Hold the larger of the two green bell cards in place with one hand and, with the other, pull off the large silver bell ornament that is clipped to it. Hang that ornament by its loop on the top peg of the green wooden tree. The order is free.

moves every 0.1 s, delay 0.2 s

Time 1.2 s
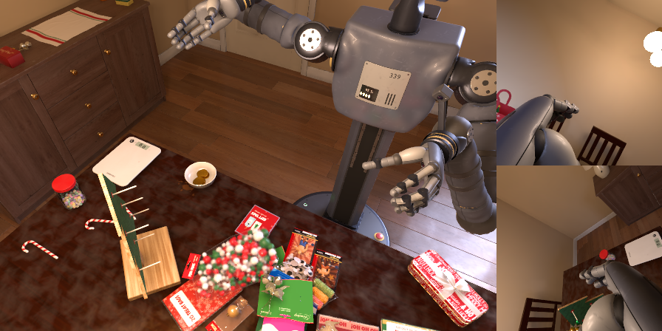C547 R466593439459516410421544544096t515488623i521606624m504606625r487607622l472604602e480612535 L559618350405523480490539592096t515512623i521394624m504394625r487393622l472396602e646685376

hold
Lt507496501i500497499m500499500
Lt537474501i501491496m500491499r500496499
Lt558443487i503475486m500478495r499487495l497496497
Lt550418467i505470479m500461483r497472485l494491493
Lt510412453i505472478m500465479r496470480l490484486
Lt485439464i503484485r496479484l491484485
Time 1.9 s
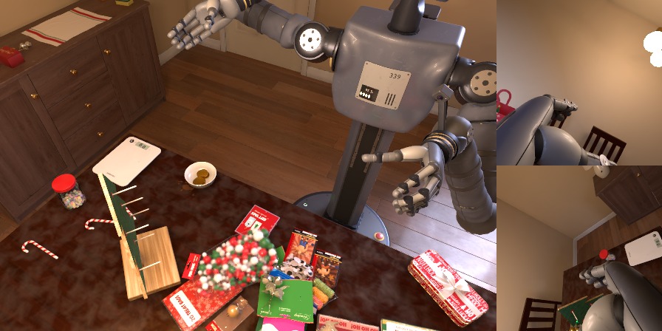C547 R466593439459516410421544544096t515488623i521606624m504606625r487607622l472604602e480612535 L559618350405523480490539592089t552488624i522385620m504383624r487388620l471395602e646685376

Lm501491491r498489490l494489489
L500500500t487490495i500497496r499495495l497495494
Rt500501500i500499500m500499500r500499500 Lt492496499l498497496
R502503498499499497500t500509501i500491501m500491500r500491500l500493504 L499502500500500499500t495497500l499497496
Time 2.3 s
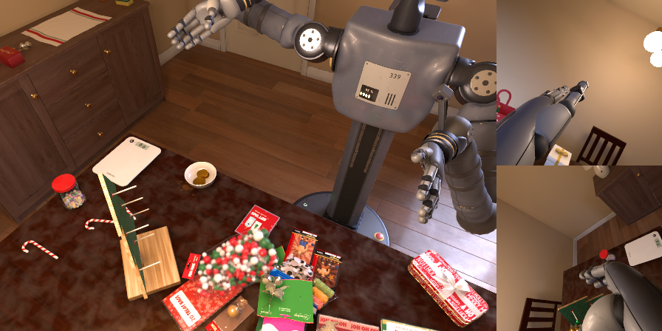C547 R466593439459516410421544544096t515488623i521606624m504606625r487607622l472604602e480612535 L559618350405523480490539592033t563401577i527358599m504348603r483358600l462380589e646685376

R504507494497497492500t500511501i500487501m500488500r500488500l500491505 L499506499499500498500i500500499l499497497
R505513489495494486500t500508501i500493501m500488500r500488500l501491504 L498511498498501497500
R508518484494492479500t500506500i500495500m500495500r500495500l501496502 L496514497498502496500t500499498i500499499l500498498
R510522481493490475500t500506501m500499500r500497500l500498501 L495518496498502494500i500499499l500500499
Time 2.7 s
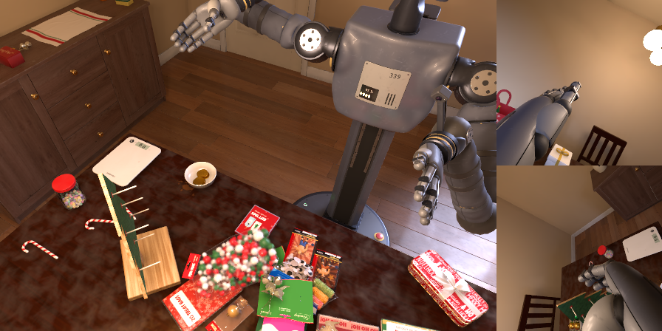C547 R467594438462517409423549541087t515496624i521597625m504598625r488599622l472599605e480613534 L559619350405525480491539591029t556397576i526360601m505347602r483355597l460377586e646685376

R511525479491489472500t501520501i500490501m500497500 L495521496497501493500i501496495l500501501
R511526478491489470500t500506500i500498500m500498500 L494525497497502492500
R511527478491490470500t500515499i500493500m500494500 L494527497497502491500
R512526479492492470500t499490499i500504499m500501500 L495528498496502491500l500501500e517501503
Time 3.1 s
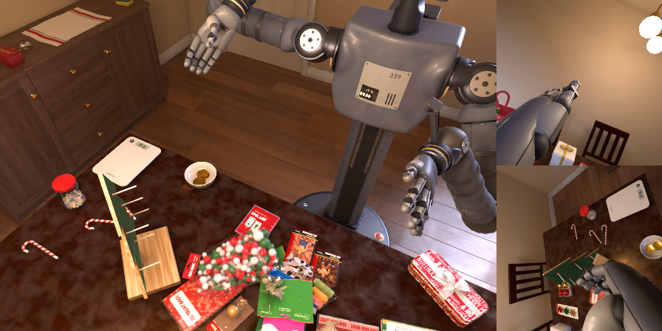C547 R472604430482516403442578524071t515506625i521590626m504593625r488592622l472594607e475624528 L557627348407532481496543590028t556396574i526360601m505347602r483355597l460378587e651686378

R513524480493494469500m500501500 L496530500496502491500e518501504
R515522480494495468500 L499529502496502491500l500498497
R514522481494496468500 L500529504496503491500l499496495
R513522481494496468500 L500529506496503491500
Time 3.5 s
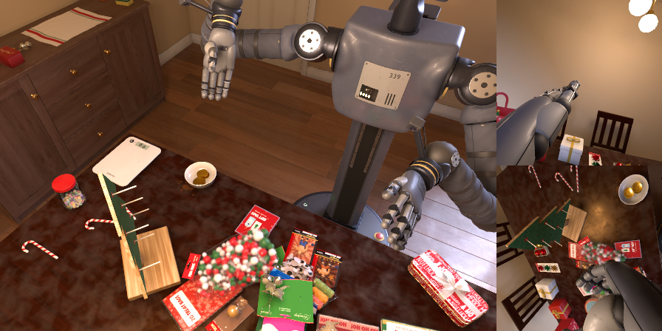C547 R478615420500508400483598508069t515507625i521590625m504591625r488592622l472594608e471644516 L555640348412543482506548587028t556396574i527359600m505347602r483355597l461381590e658687380

R513522481495496468500 L501529506496502491500
R514521481496498467500 L501529507496502491500
R514519481499500467500 L502529508497502491500
R513518482501501468500 L502529508497502491500e513500504
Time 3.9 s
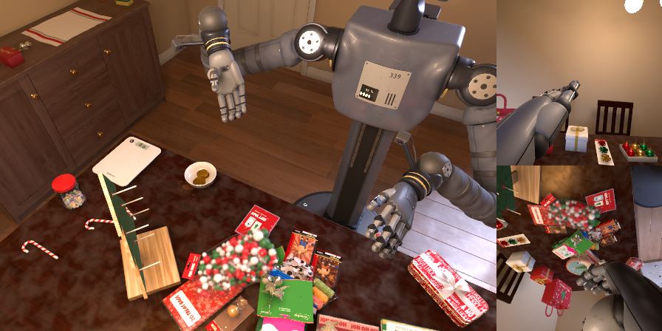C547 R484624412508497400532595500074t514502624i521591625m504591625r488592622l472594608e475662508 L555653350418554482516552584028t556396574i527359600m505347602r483355597l460380588e664688383

R513519482501501468500 L503528509496503491500
R513519481501501467500 L503528509496503491500
R512519481501501467500 L503528510496502491500
R512519482502502468500 L503528510496502491500
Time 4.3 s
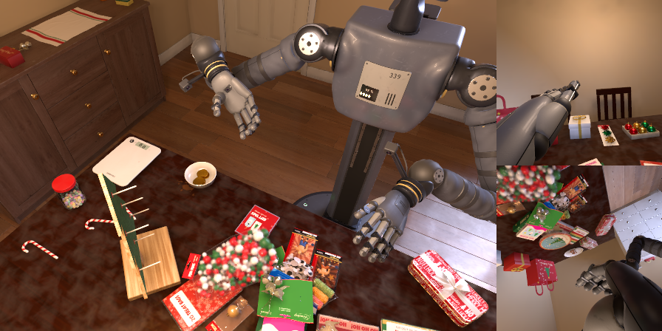C547 R490633403504494400574567499074t514502624i521591625m504591625r488592622l472594608e481675502 L556667353425564481526554580028t556396574i527359600m505347602r483355597l460380588e670688385

R511519482505504468500e522525490 L504527511496503490500
R511519481507504468500 L504527512496503490500
R511519481508504469500 L504527511496502491500
R511520481509505469500 L504527510496502491500e506500503
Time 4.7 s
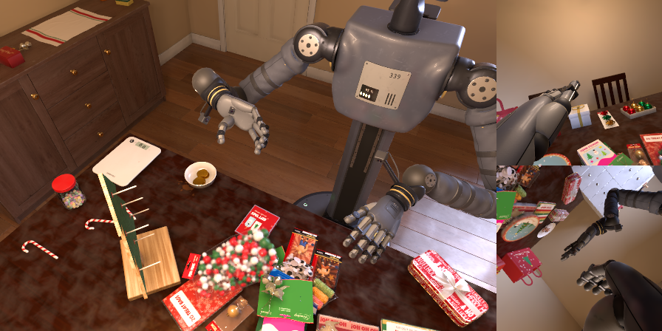C547 R495641395498498400597523497074t514502624i521591625m504591625r488592622l472594608e491686497 L558679358435573480537554576028t556396574i527359600m505347602r483355597l460380588e674689388

R510521481509505469500 L504528510496503490500
R510522481510506469500 L503527509496503490500
R510522481511507470500 L502528509496502490500
R510523480513508472500e515510496 L502528508496502490500
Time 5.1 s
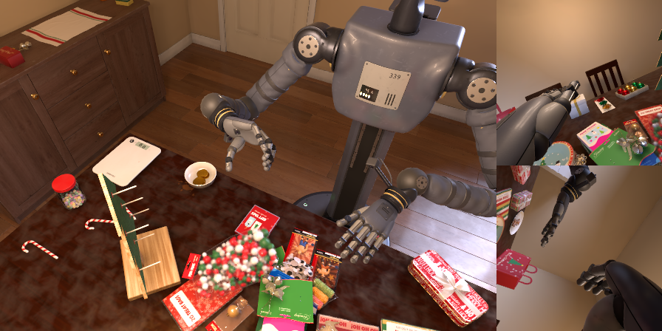C547 R499651386493513401596476490074t514502624i521591625m504591625r488592622l472594608e499694494 L560692362445580477547553570028t556396574i527359600m505347602r483355597l460380588e676690390

R510523480515508472500e513507494 L501528508496502491500
R510524480516509472500e511506493 L501529508496503491500
R509526480516509473500 L500529507496503490500
R510527481517510474500 L499529505496502490500
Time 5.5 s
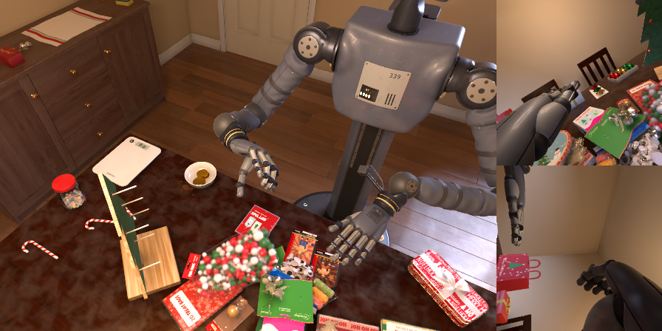C547 R504662377493536407575440471074t514502624i521591625m504591625r488592622l472594608e505698492 L561705366456586473557549566028t556396574i527359600m505347602r483355597l460380588e676691393

R510528481518512475500 L497528503496502490500
R511529481520514477500e529512475 L494527499497502492500
R511531481521514479500 L490525494497502494500
R509532481522515480500 L487523490498501496500e484503496
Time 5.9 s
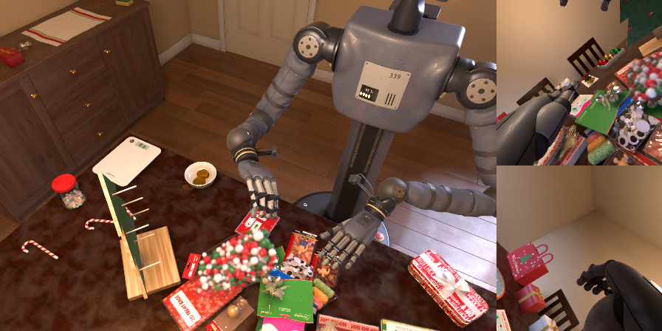C547 R508675369499561421541428444074t514502624i521591625m504591625r488592622l472594608e512702487 L561718368469590469567544560028t556396574i527359600m505347602r483355597l460380588e674694394

R507532481522515480500 L485521486
R507535481521512485500 L484518486
R508541480520506493500 L486514487
R507542480517501498500 L488511489
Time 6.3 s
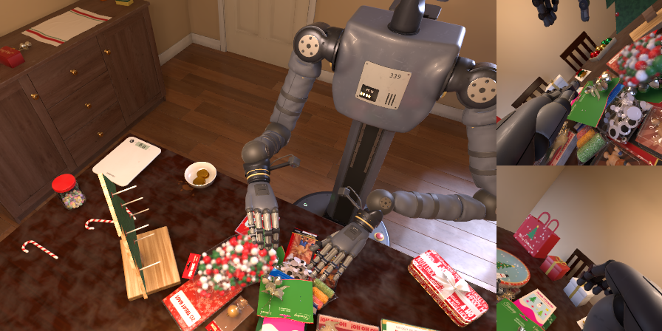C547 R513690361507583444505444417074t514502624i521591625m504591625r488592622l472594608e526705473 L556728364474591467571541558028t556396574i527359600m505347602r483355597l460380588e667695393

R505538482515499500500 L489509490
R504530486511499500500e496493484 L492506492
R503521490508499500500 L495504495
R501512495 L497503498
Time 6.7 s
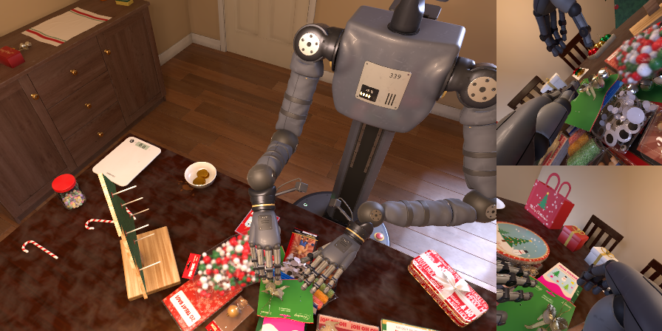C547 R516708354511594468497468405074t514502624i521591625m504591625r488592622l472594608e529703462 L550734359474591467570541558028t556396574i527359600m505347602r483355597l460380588e661696393

R501503498501500501500
hold
R500499500500500500500
L500500500
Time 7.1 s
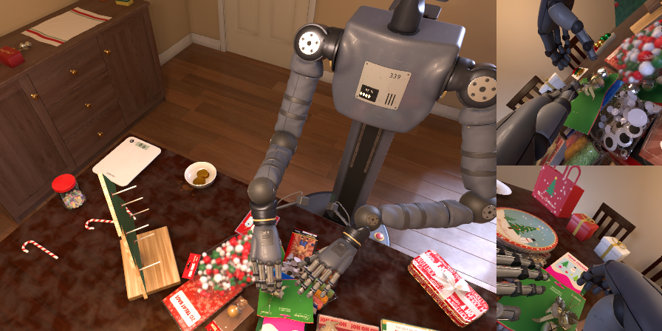C547 R517715351511596476498476403074t514502624i521591625m504591625r488592622l472594608e529701459 L549735357474591467570541558028t556396574i527359600m505347602r483355597l460380588e659697393

R499504501500500499500 L498504499500500499500
R498510501500500498500 L495510499500500497500
R497516501500500497500 L493514500500500497500
R496520500500500497500 L493515499500500498500
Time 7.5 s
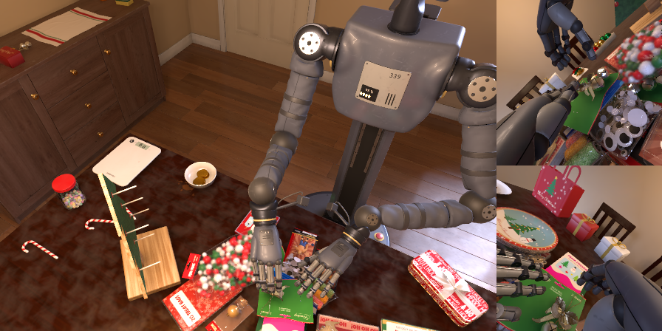C547 R517715351511596476498476403074t514502624i521591625m504591625r488592622l472594608e529701459 L548736357474591467571541558028t556396574i527359600m505347602r483355597l460380588e659697393

R497520500500500498500 L496515498500500498500
R499516499500499499500 L498514498
R501513498 L500514498e497501500
R501512497 L500514498
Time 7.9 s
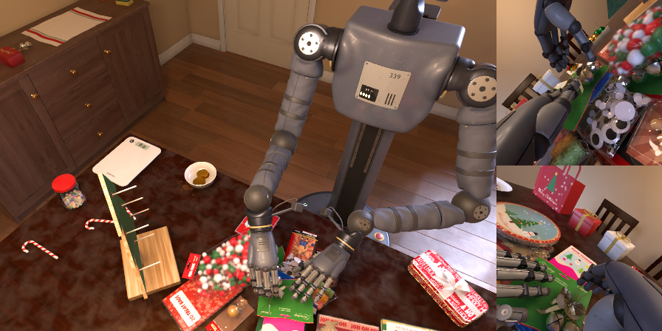C547 R516723351515596476497476403074t514502624i521591625m504591625r488592622l472594608e529702460 L546742357478592468572538558028t556396574i527359600m505347602r483355597l460380588e654698394

R502513497 L499512497
R502511497 L500513498i500498497
R502508498 L501512499m500502502
Li500503503
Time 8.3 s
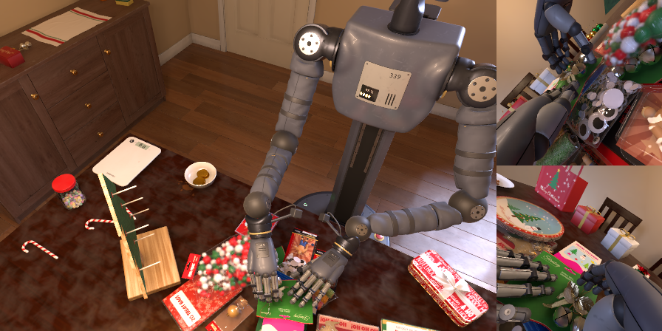C547 R516729350516596476498476403074t514502624i521591625m504591625r488592622l472594608e529702460 L545747355477592467572539558030t556396574i527357598m505345600r483355597l460380588e653699394

Li501501500r500502502
Li501504503m500503504
Rt501501500i500497501m500499500r500499500l500499500 Li501501500r500502503
Rt501505500i500498501m500495500r500495500l500496501 Li501504503m500504505r500503503
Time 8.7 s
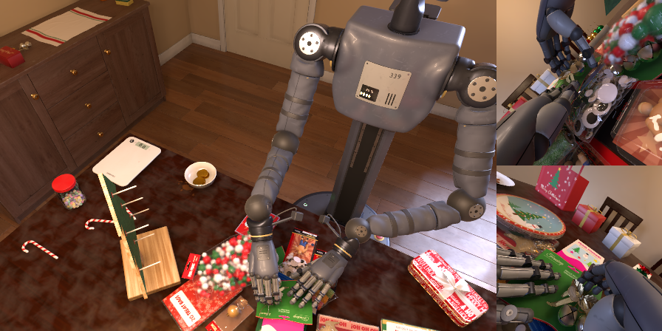C547 R517731350516596476498476403075t514502624i521593625m504591625r488592622l472594608e530702460 L545749355476591466571541557031t556396574i526356596m504344598r482354596l460379588e653700396

Rl500496501 Li501501499m500505506
Rt500505500i501500500m500495500r500495500l500491501 Li501504502m500506507r500503503
Rt500504500i500501500m500495500r500495500 Li502500497m500506507
Rt500504500m500495500r500495500l500494500 Lm501507508r501503504
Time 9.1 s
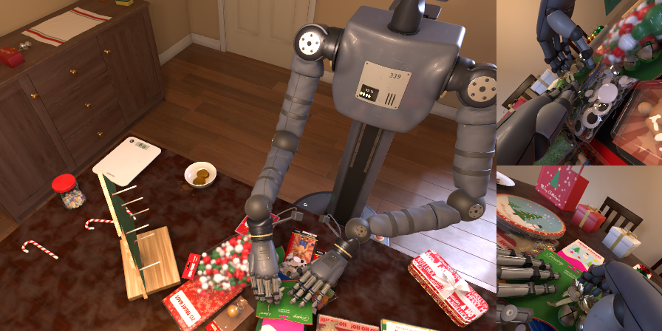C547 R517731350516596476498476403069t515506624i521593626m504587625r488588622l472590609e530702460 L545749355476591465571541557031t556396574i526356596m504344599r482354596l460379588e653700396

Rt500504500m500495500r500495500l500495500 Li502498495
Rt500504500m500495500r500495500l500495500 Li501500500m501508509
Rt500504500m500495500r500495500l500494500 Li499499500m501509510r501504505
R499501499t500504500m500495500r500495500l500495500 Li498502505
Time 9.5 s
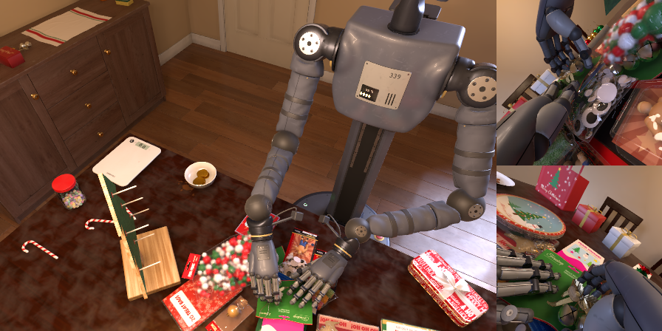C547 R517731350516596476498476403062t515511624i521595626m504582625r488582622l472580609e530702460 L545749355476591465572541557032t556396574i528355592m504344599r482354596l460379588e653700396

Rt500499500m500495500r500495500l500494500 Lm501510511r501505505
Rm500494500r500495500l500494500 Lr500504504
Rr500499500l500495500 Li500500501m500510511r500504505
Rm500494499r500501500l500495500 Li500501502m500511511r500504505
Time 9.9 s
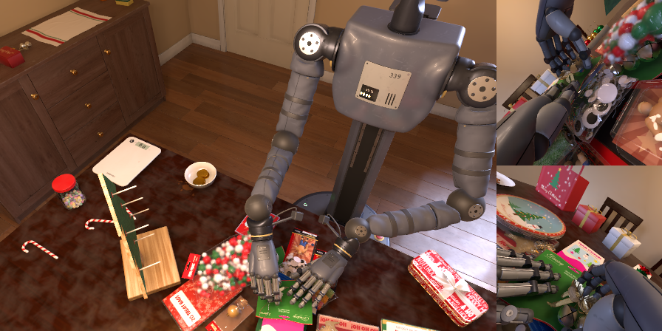C547 R517730350516596476498476403061t515512624i521595626m504580626r488576622l472573609e530702460 L545749355476591465572541557031t556396574i527355595m504345600r482355597l460379588e653700396

Rm500493499l500495500 Ll500501501
Rl500495500 Lm501511512r501503503l500498497
Rt500509500i500496501m499497499r500505500l500515500 Li500502502
Rt501524497i500488501m500493498 Lm501511511r501503503
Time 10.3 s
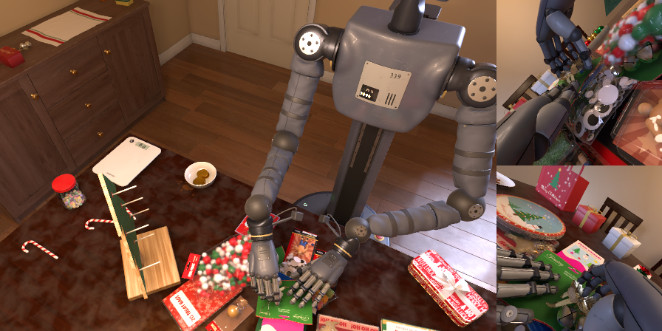C547 R517730350516596475498475403061t515511624i521595626m505578626r488576622l472566609e530702460 L545748355476590465571541557031t556396574i527356596m504346601r482355598l461380589e653700396

Rt503536491i500481500m500489496 Li500501501r501504504
Rt503536490i500481500m500486496r500499500 Li500502502
Rt504536490i500480499m499484496r500495499l501500500 Lm501511511
Ri500479499m499483496l501499500
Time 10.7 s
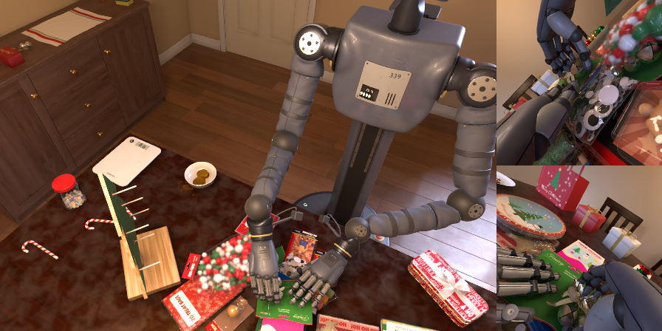C547 R517731350515596476498476403055t514516624i521592626m505579626r488581622l472582609e530702460 L545748355476590465571541557030t556396574i527356596m504346601r482356598l461379588e653700396

Rt508533491m499483496r500495499 Lm501511511
Rr500499500l500499500 Lr501503503
Rt508534490r500502501 Lm501512512r501502503
hold
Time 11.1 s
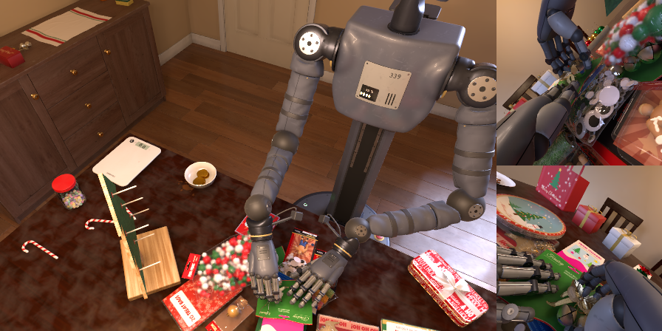C547 R517731350516596475499475403052t512517624i520590626m505578625r488575621l473581609e530702460 L545748355475590465571541557030t556396574i527357597m504346601r482356598l461379588e653700396

R499502498
Rt509534490 Lr500502502
Rr500499500 Lr500503503
hold
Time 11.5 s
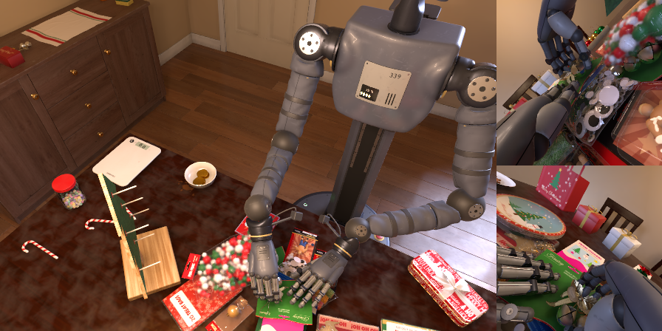C547 R517731350516596475499475403052t512517624i520590626m506578625r487578622l473581609e530702460 L545748355475590465571541557030t556396574i527357597m504346601r482355598l461379588e653700396

Lr501502502
Rt510535489r500501500
R500500498 L502510500
R500498499 L502511499m501513512
R500497499m498484496r500499500 L502512499r501502502
R499495499 L502513499m501513513
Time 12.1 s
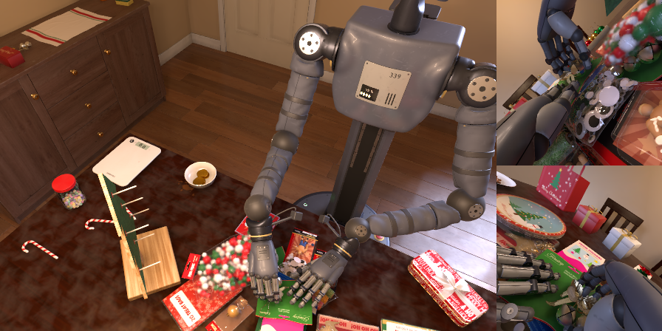C547 R517731350515596476499475403052t513517624i520590626m506578625r487578622l473581609e529702460 L545748355475590465571541557030t556396574i527357597m504346601r482355598l461379588e653700396

R499493499 L502513499
R499493499t509535489m498485496r500501500 L503514500i500502503m501514514
R500497500t504534490
R500498499 L502512499m501515515
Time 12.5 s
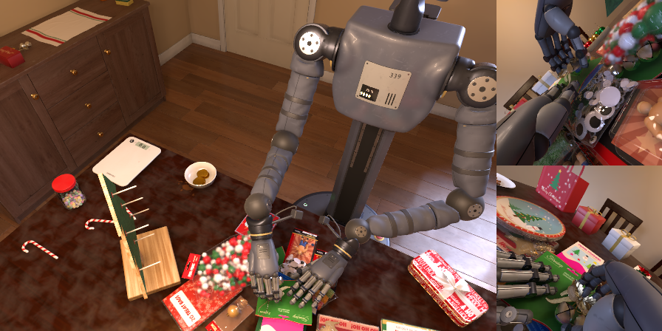C547 R517729350515596475499475403052t518517624i519591625m505577625r488577622l473581609e529702460 L545749355474590464571543556031t556396574i527356596m504345600r482355597l461379588e653700397

R499498499t502533490r500499500 Lm501516515l500501501
R499497500 Li500502503l499498497
L502512500505499495500m501516516
Rt501533490r500501500 Li501502502m501516516r501503504
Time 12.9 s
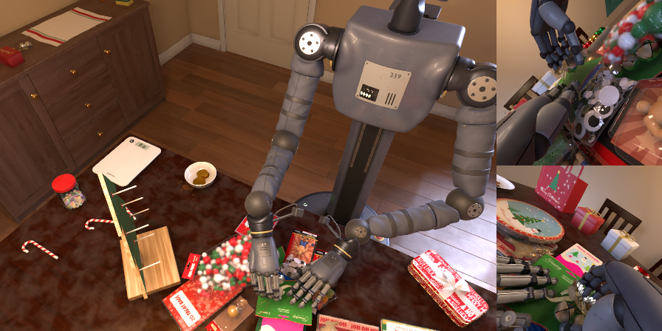C547 R517727350516596476498476403052t519518624i518591625m505577625r487578622l473581609e530702459 L545749355474590464571543556031t556396574i527355596m504345600r482354596l461380588e653700397

Li500504504m501517516r501504504
Li501503504m501517516
Rt501533490i503479499r500499500 Lr501504504
Lm501517516r501504505
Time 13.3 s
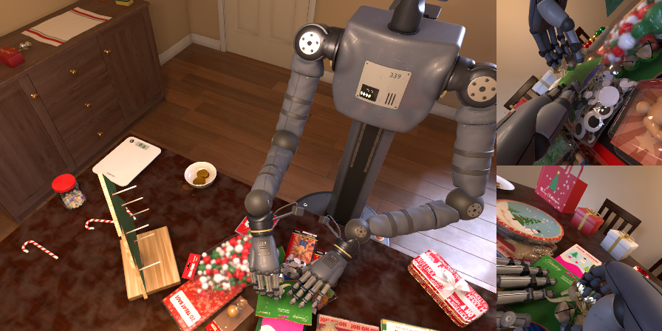C547 R517726351515596476498476403052t518518624i518591625m505577625r487578622l473581609e530702460 L545749355474590464571543556031t556396574i527355596m504345600r482354597l460379588e653700397

R499496499499500501500t500529492i504483500m499489497 L503511500i500506506m501518516
R500488499497500502500t500525494i504485501m499490498r500501500 L503509500i500507506
R499477500494500504500t501523495i504486501 L503506501i500505505
R497467501491500506500t502520496i503486501m498490498 L504504502i500502501
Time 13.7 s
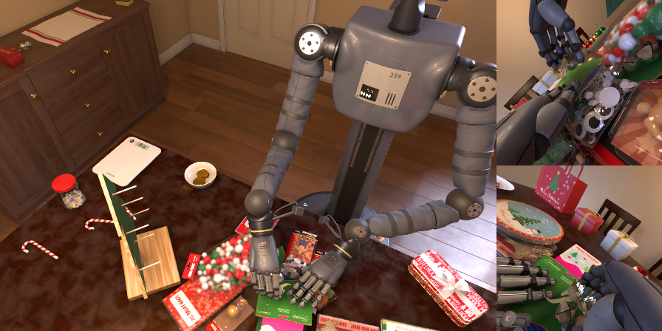C547 R517725351515596475498475403052t516518624i519591625m505578626r488577622l473581609e530702460 L545749355474590464571543556030t556396574i527356597m504346601r482355598l460379588e653700397

R491464504489501507500t502519496e494502511 L504500502i500502501r500502501l500498497
R485465508488501508500i502487500m498491498r500499500 L503496503i500501500r500501501
R481472510486501509500t503519496i503488500 L502491503i500499499m500514512r500499499
R479481510485502508500t503518497 L502488503i500497497m500512510r500497497
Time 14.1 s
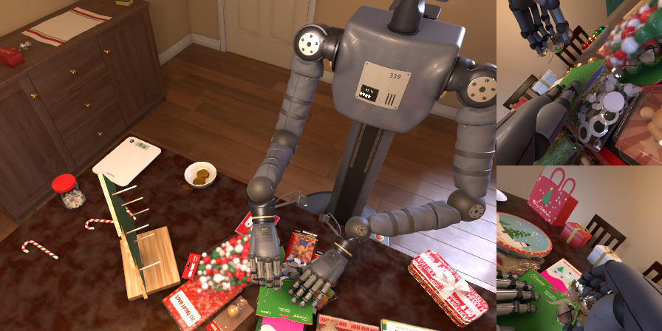C547 R515712351507593463500463407053t514517624i520591626m505578626r487578622l473581609e529703463 L545747355476591465571541557026t556396574i527360599m505350605r483358601l460379588e654699396

R476486510484503508500i503489500r500501500 L503486504i500497498m500508506
R473487512484504508500 L504483505i500499499m500500501r500498498
R471487514484503509500 L505482506i500499500m500489491e507495493
R469488515484503509500r500499500e486500527 L507483507m499486488
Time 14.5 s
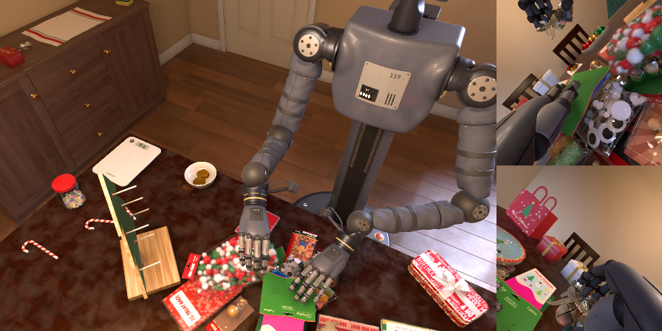C547 R505702355494582443504443418053t514516624i521591625m505577626r488577622l473581609e527705472 L546742357478592467572538558021t556396574i527357597m505363617r483356599l461379588e655698394

R469489516484503508500e484498527 L509486508m499489489
R470489517484503508500e473492531 L511488509m500493493
R472489517487507508500t504519497i502490501r500501500e479493527 L512490509
R473489517490512507500e503501514 L513491509i500500499
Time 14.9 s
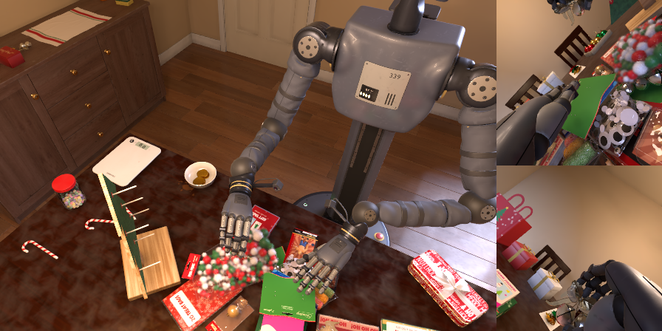C547 R491695361481564426509426434053t514516624i521591625m505577626r488577622l473581609e521705484 L549734360478592468572538558028t556396574i527356597m504350605r483355598l461379588e659696392

R477488517492514506500 L514492510
R478488517493515506500 L515492509i500500499
R478489517493516507500t502518497i502489500r500499500 L515492509m500500499
R478490518494517506500 L514493510
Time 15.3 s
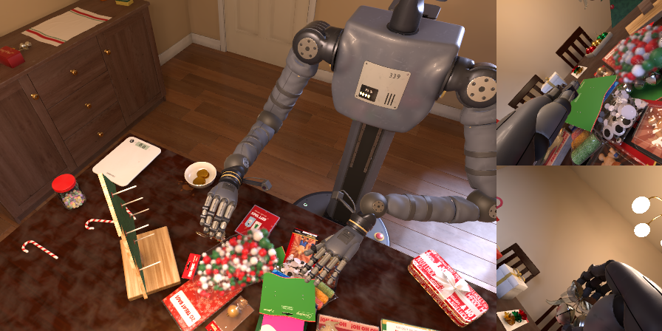C547 R478689368463548421508417446053t515516624i521592626m505577626r487578622l473581609e520705492 L555730364478592468572537558030t556396574i527357597m505346602r483355598l461379588e664696393

R479490517494517506500 L513493510m499500500
R481491515493516506500 L514492509i500500501
R483492511493516506500 L513493508m500500501
R484493508494515506500t503518497r500501500 L510494507
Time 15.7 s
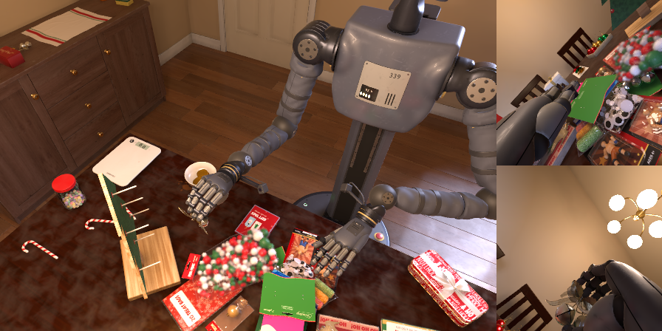C547 R468684376440536429504412453053t515516624i521592625m505577626r488577622l473581609e533709489 L561726368478592468572537558030t556396574i527357596m504346601r483355598l461379588e671695394

R482492507494513506500 L509496506
R478491506495509505500e487498497 L508496505m500499498
R474491504495506505500 L506496505
R471490501495505505500 L504497504
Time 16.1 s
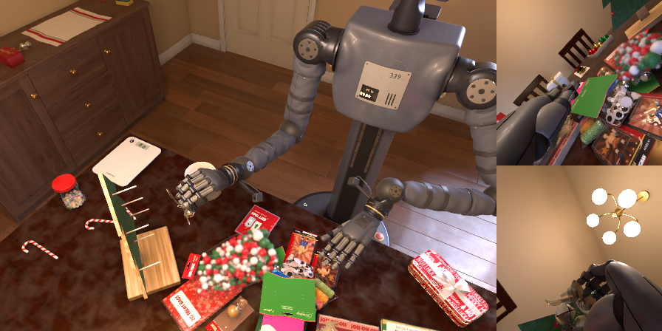C547 R459680381423523441503408461053t515516624i521592625m505577626r487578622l473581609e538709484 L566724372478592468572537558030t556396574i527357597m504346602r483355598l461379588e675693395

R474492498495504505500e468492499 L503499503m500499498
R480494496496503504500e473492497 L503499502m500499498
R488497497498502502500e485495497 Lm500498497
R496499498499501501500
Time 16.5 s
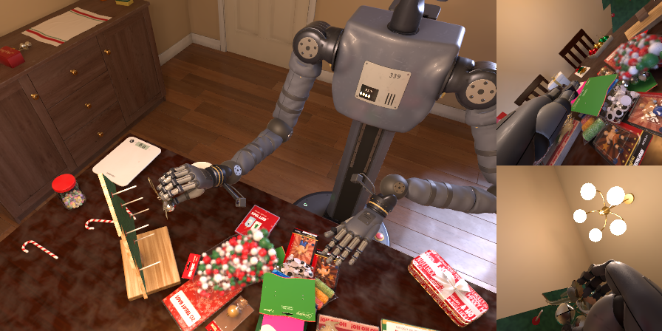C547 R447676382417512446507406468053t515516624i521592625m505577626r487578622l473581609e525707484 L568722373478592468572537558029t556396574i527357597m504348604r483355598l461379588e677693396

L501500500m500497496
hold
hold
hold
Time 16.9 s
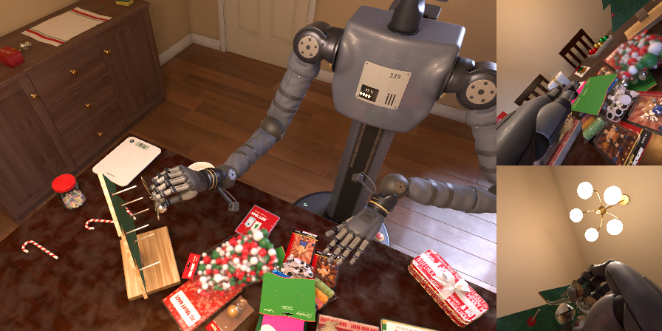C547 R444675381415509447508405470053t515516624i521592625m505577626r487578622l473581609e521705483 L569722374478592468572537558028t556396574i527357597m504349606r483355598l461379588e678693396

R500500501
R501499501
R501499501
hold
hold
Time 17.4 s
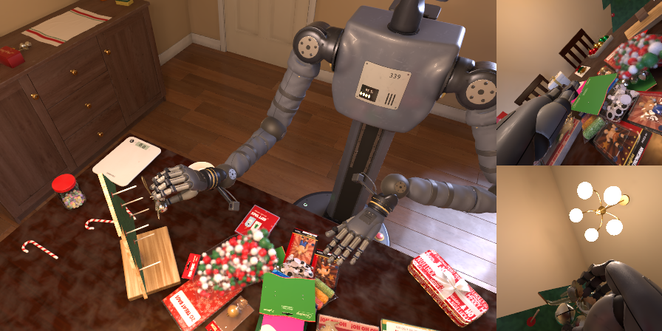C547 R444675381415509447508405470053t515516624i521592625m505577626r487578622l473581609e521705483 L569722374478592468572537558028t556396574i527357597m504349606r483355598l461379588e678693396

R496500499502499501500
R492499498505498502500
R490499497505497503500
R488500496504497503500
R486501496502498503500
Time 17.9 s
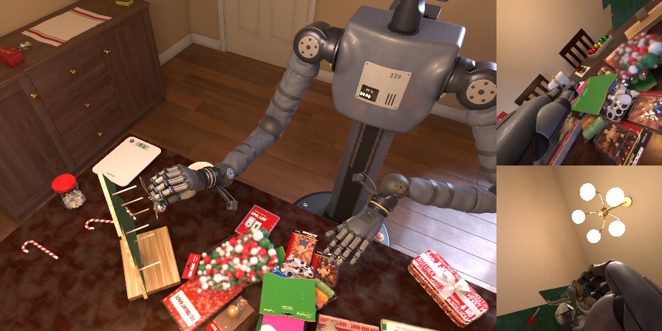C547 R443674381416510447510406467053t515516624i521592625m505577626r487578622l473581609e519704484 L569722374478592468572537558028t556396574i527357597m504349606r483355598l461379588e678693396

R485503495500499502500
R487505495500500502500
R489506496500500502500
R492508497
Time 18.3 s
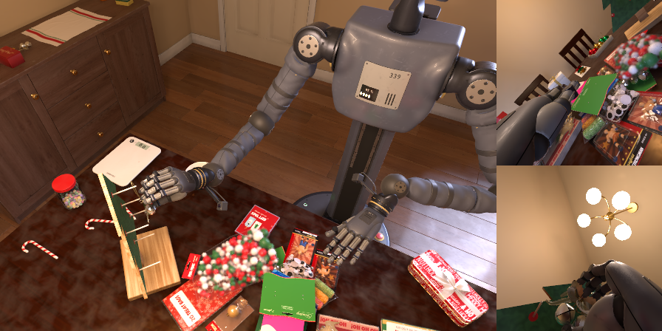C547 R437675379417508444515408464053t515516624i521592625m505577626r487578622l473581609e509700485 L569722374478592468572537558028t556396574i527357597m504349606r483355598l461379588e678693396

R493508498499500501500
hold
R499501500
hold
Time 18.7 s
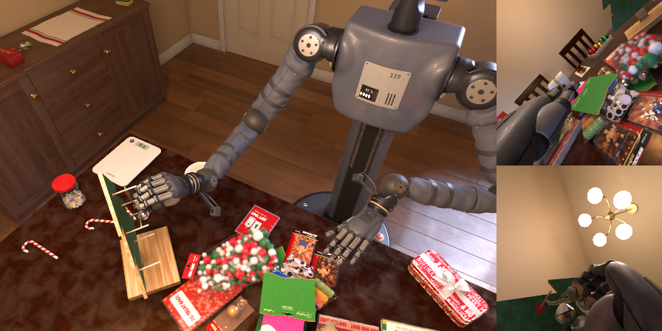C547 R433678377417506444517408465053t515516624i521592625m505577626r487578622l473581609e505697484 L569722374478592468572537558028t556396574i527357597m504349606r483355598l461379588e678693396

hold
Rt502509499i501495501m499496500r500499500
Rt501500500i500499500m500499500r501500500
Rt500498500i500501500m500502500r500502500l500502500
Rt500497500i500503500m500503500r500504500l500503500
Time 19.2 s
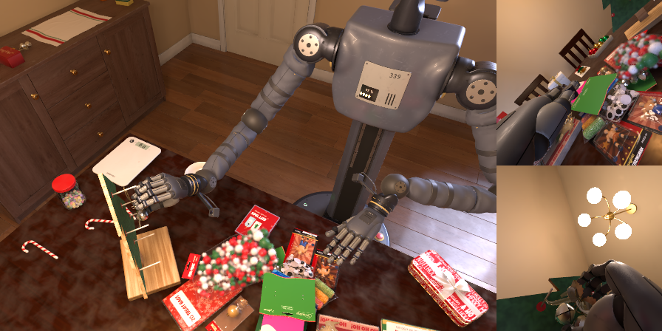C547 R432679377417506444517408465054t515516624i521592625m505577626r488578622l473581609e504697484 L569722374478592468572537558028t556396574i527357597m504349606r483355598l461379588e678693396

Rt500497500i500504500m500504500r499505500l500504500
Rt500489500i500507500m500512500r500511500l500510499
Rm500512500r500511500l500509499
Ri500501500
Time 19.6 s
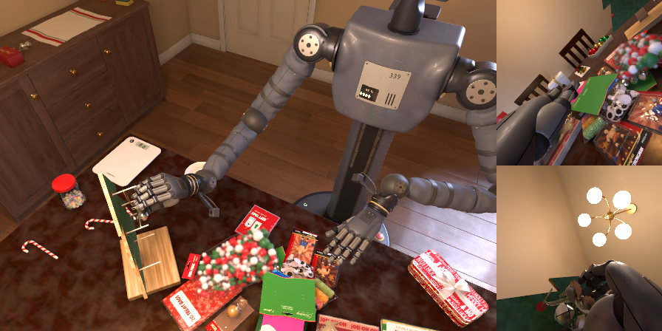C547 R432679377417506444517408465062t515512624i521596625m505581626r487582622l472585609e504697484 L569722374478592468572537558028t556396574i527357597m504349606r483355598l461379588e678693396

Ri500496500m499503499r500503500
Ri500494500
Ri500494500
Ri500495500
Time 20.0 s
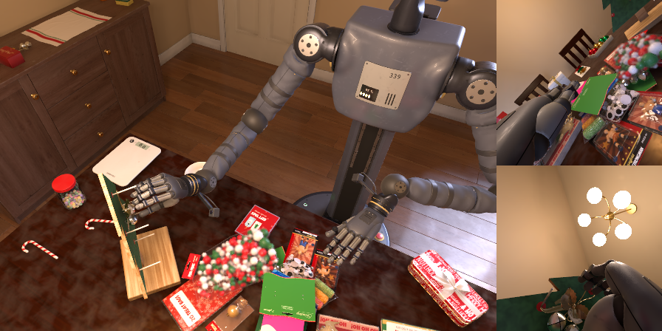C547 R432679377417506444517408465077t515502624i521597625m504591625r488592622l472593608e504697484 L569722374478592468572537558028t556396574i527357597m504349606r483355598l461379588e678693396

hold
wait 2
R509500503
R518500507
R525500510e520512512
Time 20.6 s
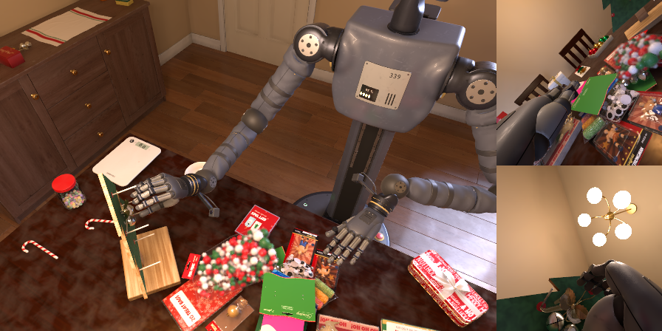C547 R432679377417506444517408465074t515502624i521591625m504591625r488592622l472593608e504697484 L569722374478592468572537558028t556396574i527357597m504349606r483355598l461379588e678693396

R528500512e523513513
R532502514e526513516
R535502517e528512519
R536503517e529510520
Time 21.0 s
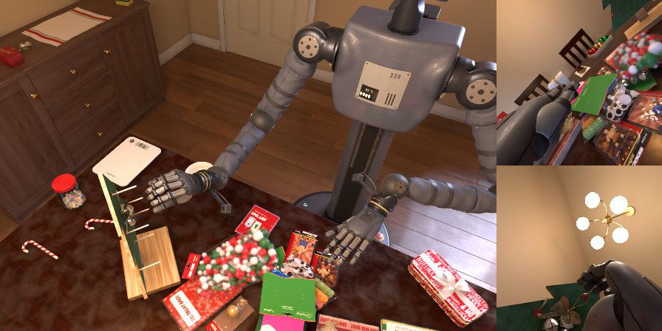C547 R442679381417506444517408465074t515502624i521591625m504591625r488592622l472593608e512702489 L569722374478592468572537558028t556396574i527357597m504349606r483355598l461379588e678693396

R534502516e527508518
R527502513e521505515
R517502508e514503510
R508501504e506501505
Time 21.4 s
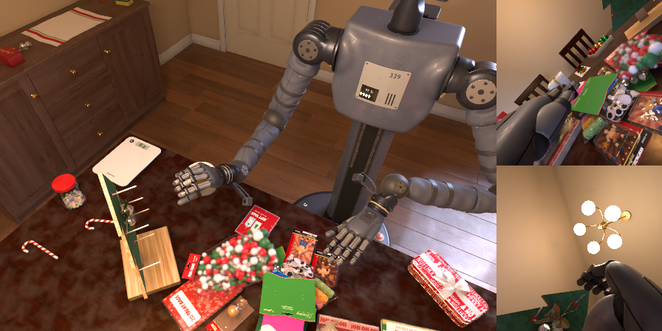C547 R458680388417506444517408465074t515502624i521591625m504591625r488592622l472593608e525707497 L569722374478592468572537558028t556396574i527357597m504349606r483355598l461379588e678693396

Re501500502
hold
hold
hold
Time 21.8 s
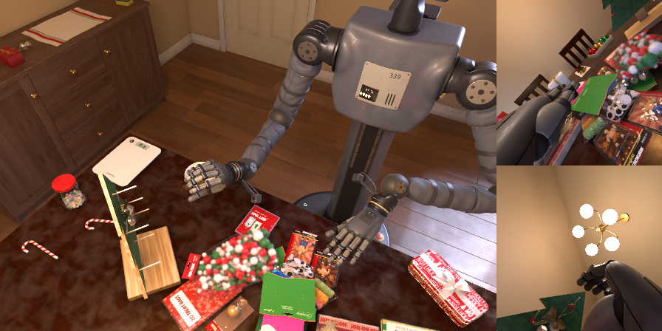C547 R463680391417506444517408465074t515502624i521591625m504591625r488592622l472593608e529707500 L569722374478592468572537558028t556396574i527357597m504349606r483355598l461379588e678693396

hold
hold
hold
hold
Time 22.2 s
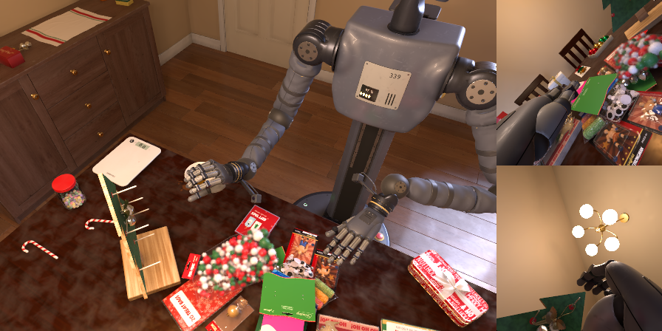C547 R463680391417506444517408465074t515502624i521591625m504591625r488592622l472593608e529707500 L569722374478592468572537558028t556396574i527357597m504349606r483355598l461379588e678693396

hold
hold
hold
hold
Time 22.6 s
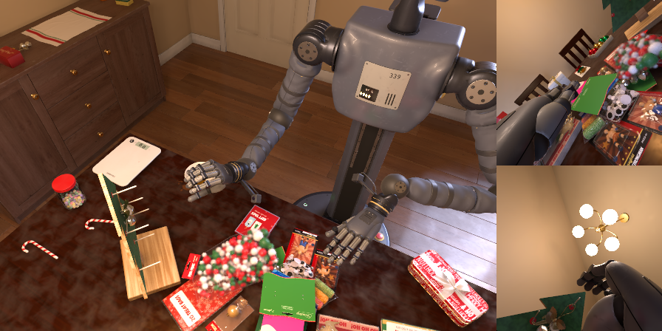C547 R463680391417506444517408465074t515502624i521591625m504591625r488592622l472593608e529707500 L569722374478592468572537558028t556396574i527357597m504349606r483355598l461379588e678693396

done
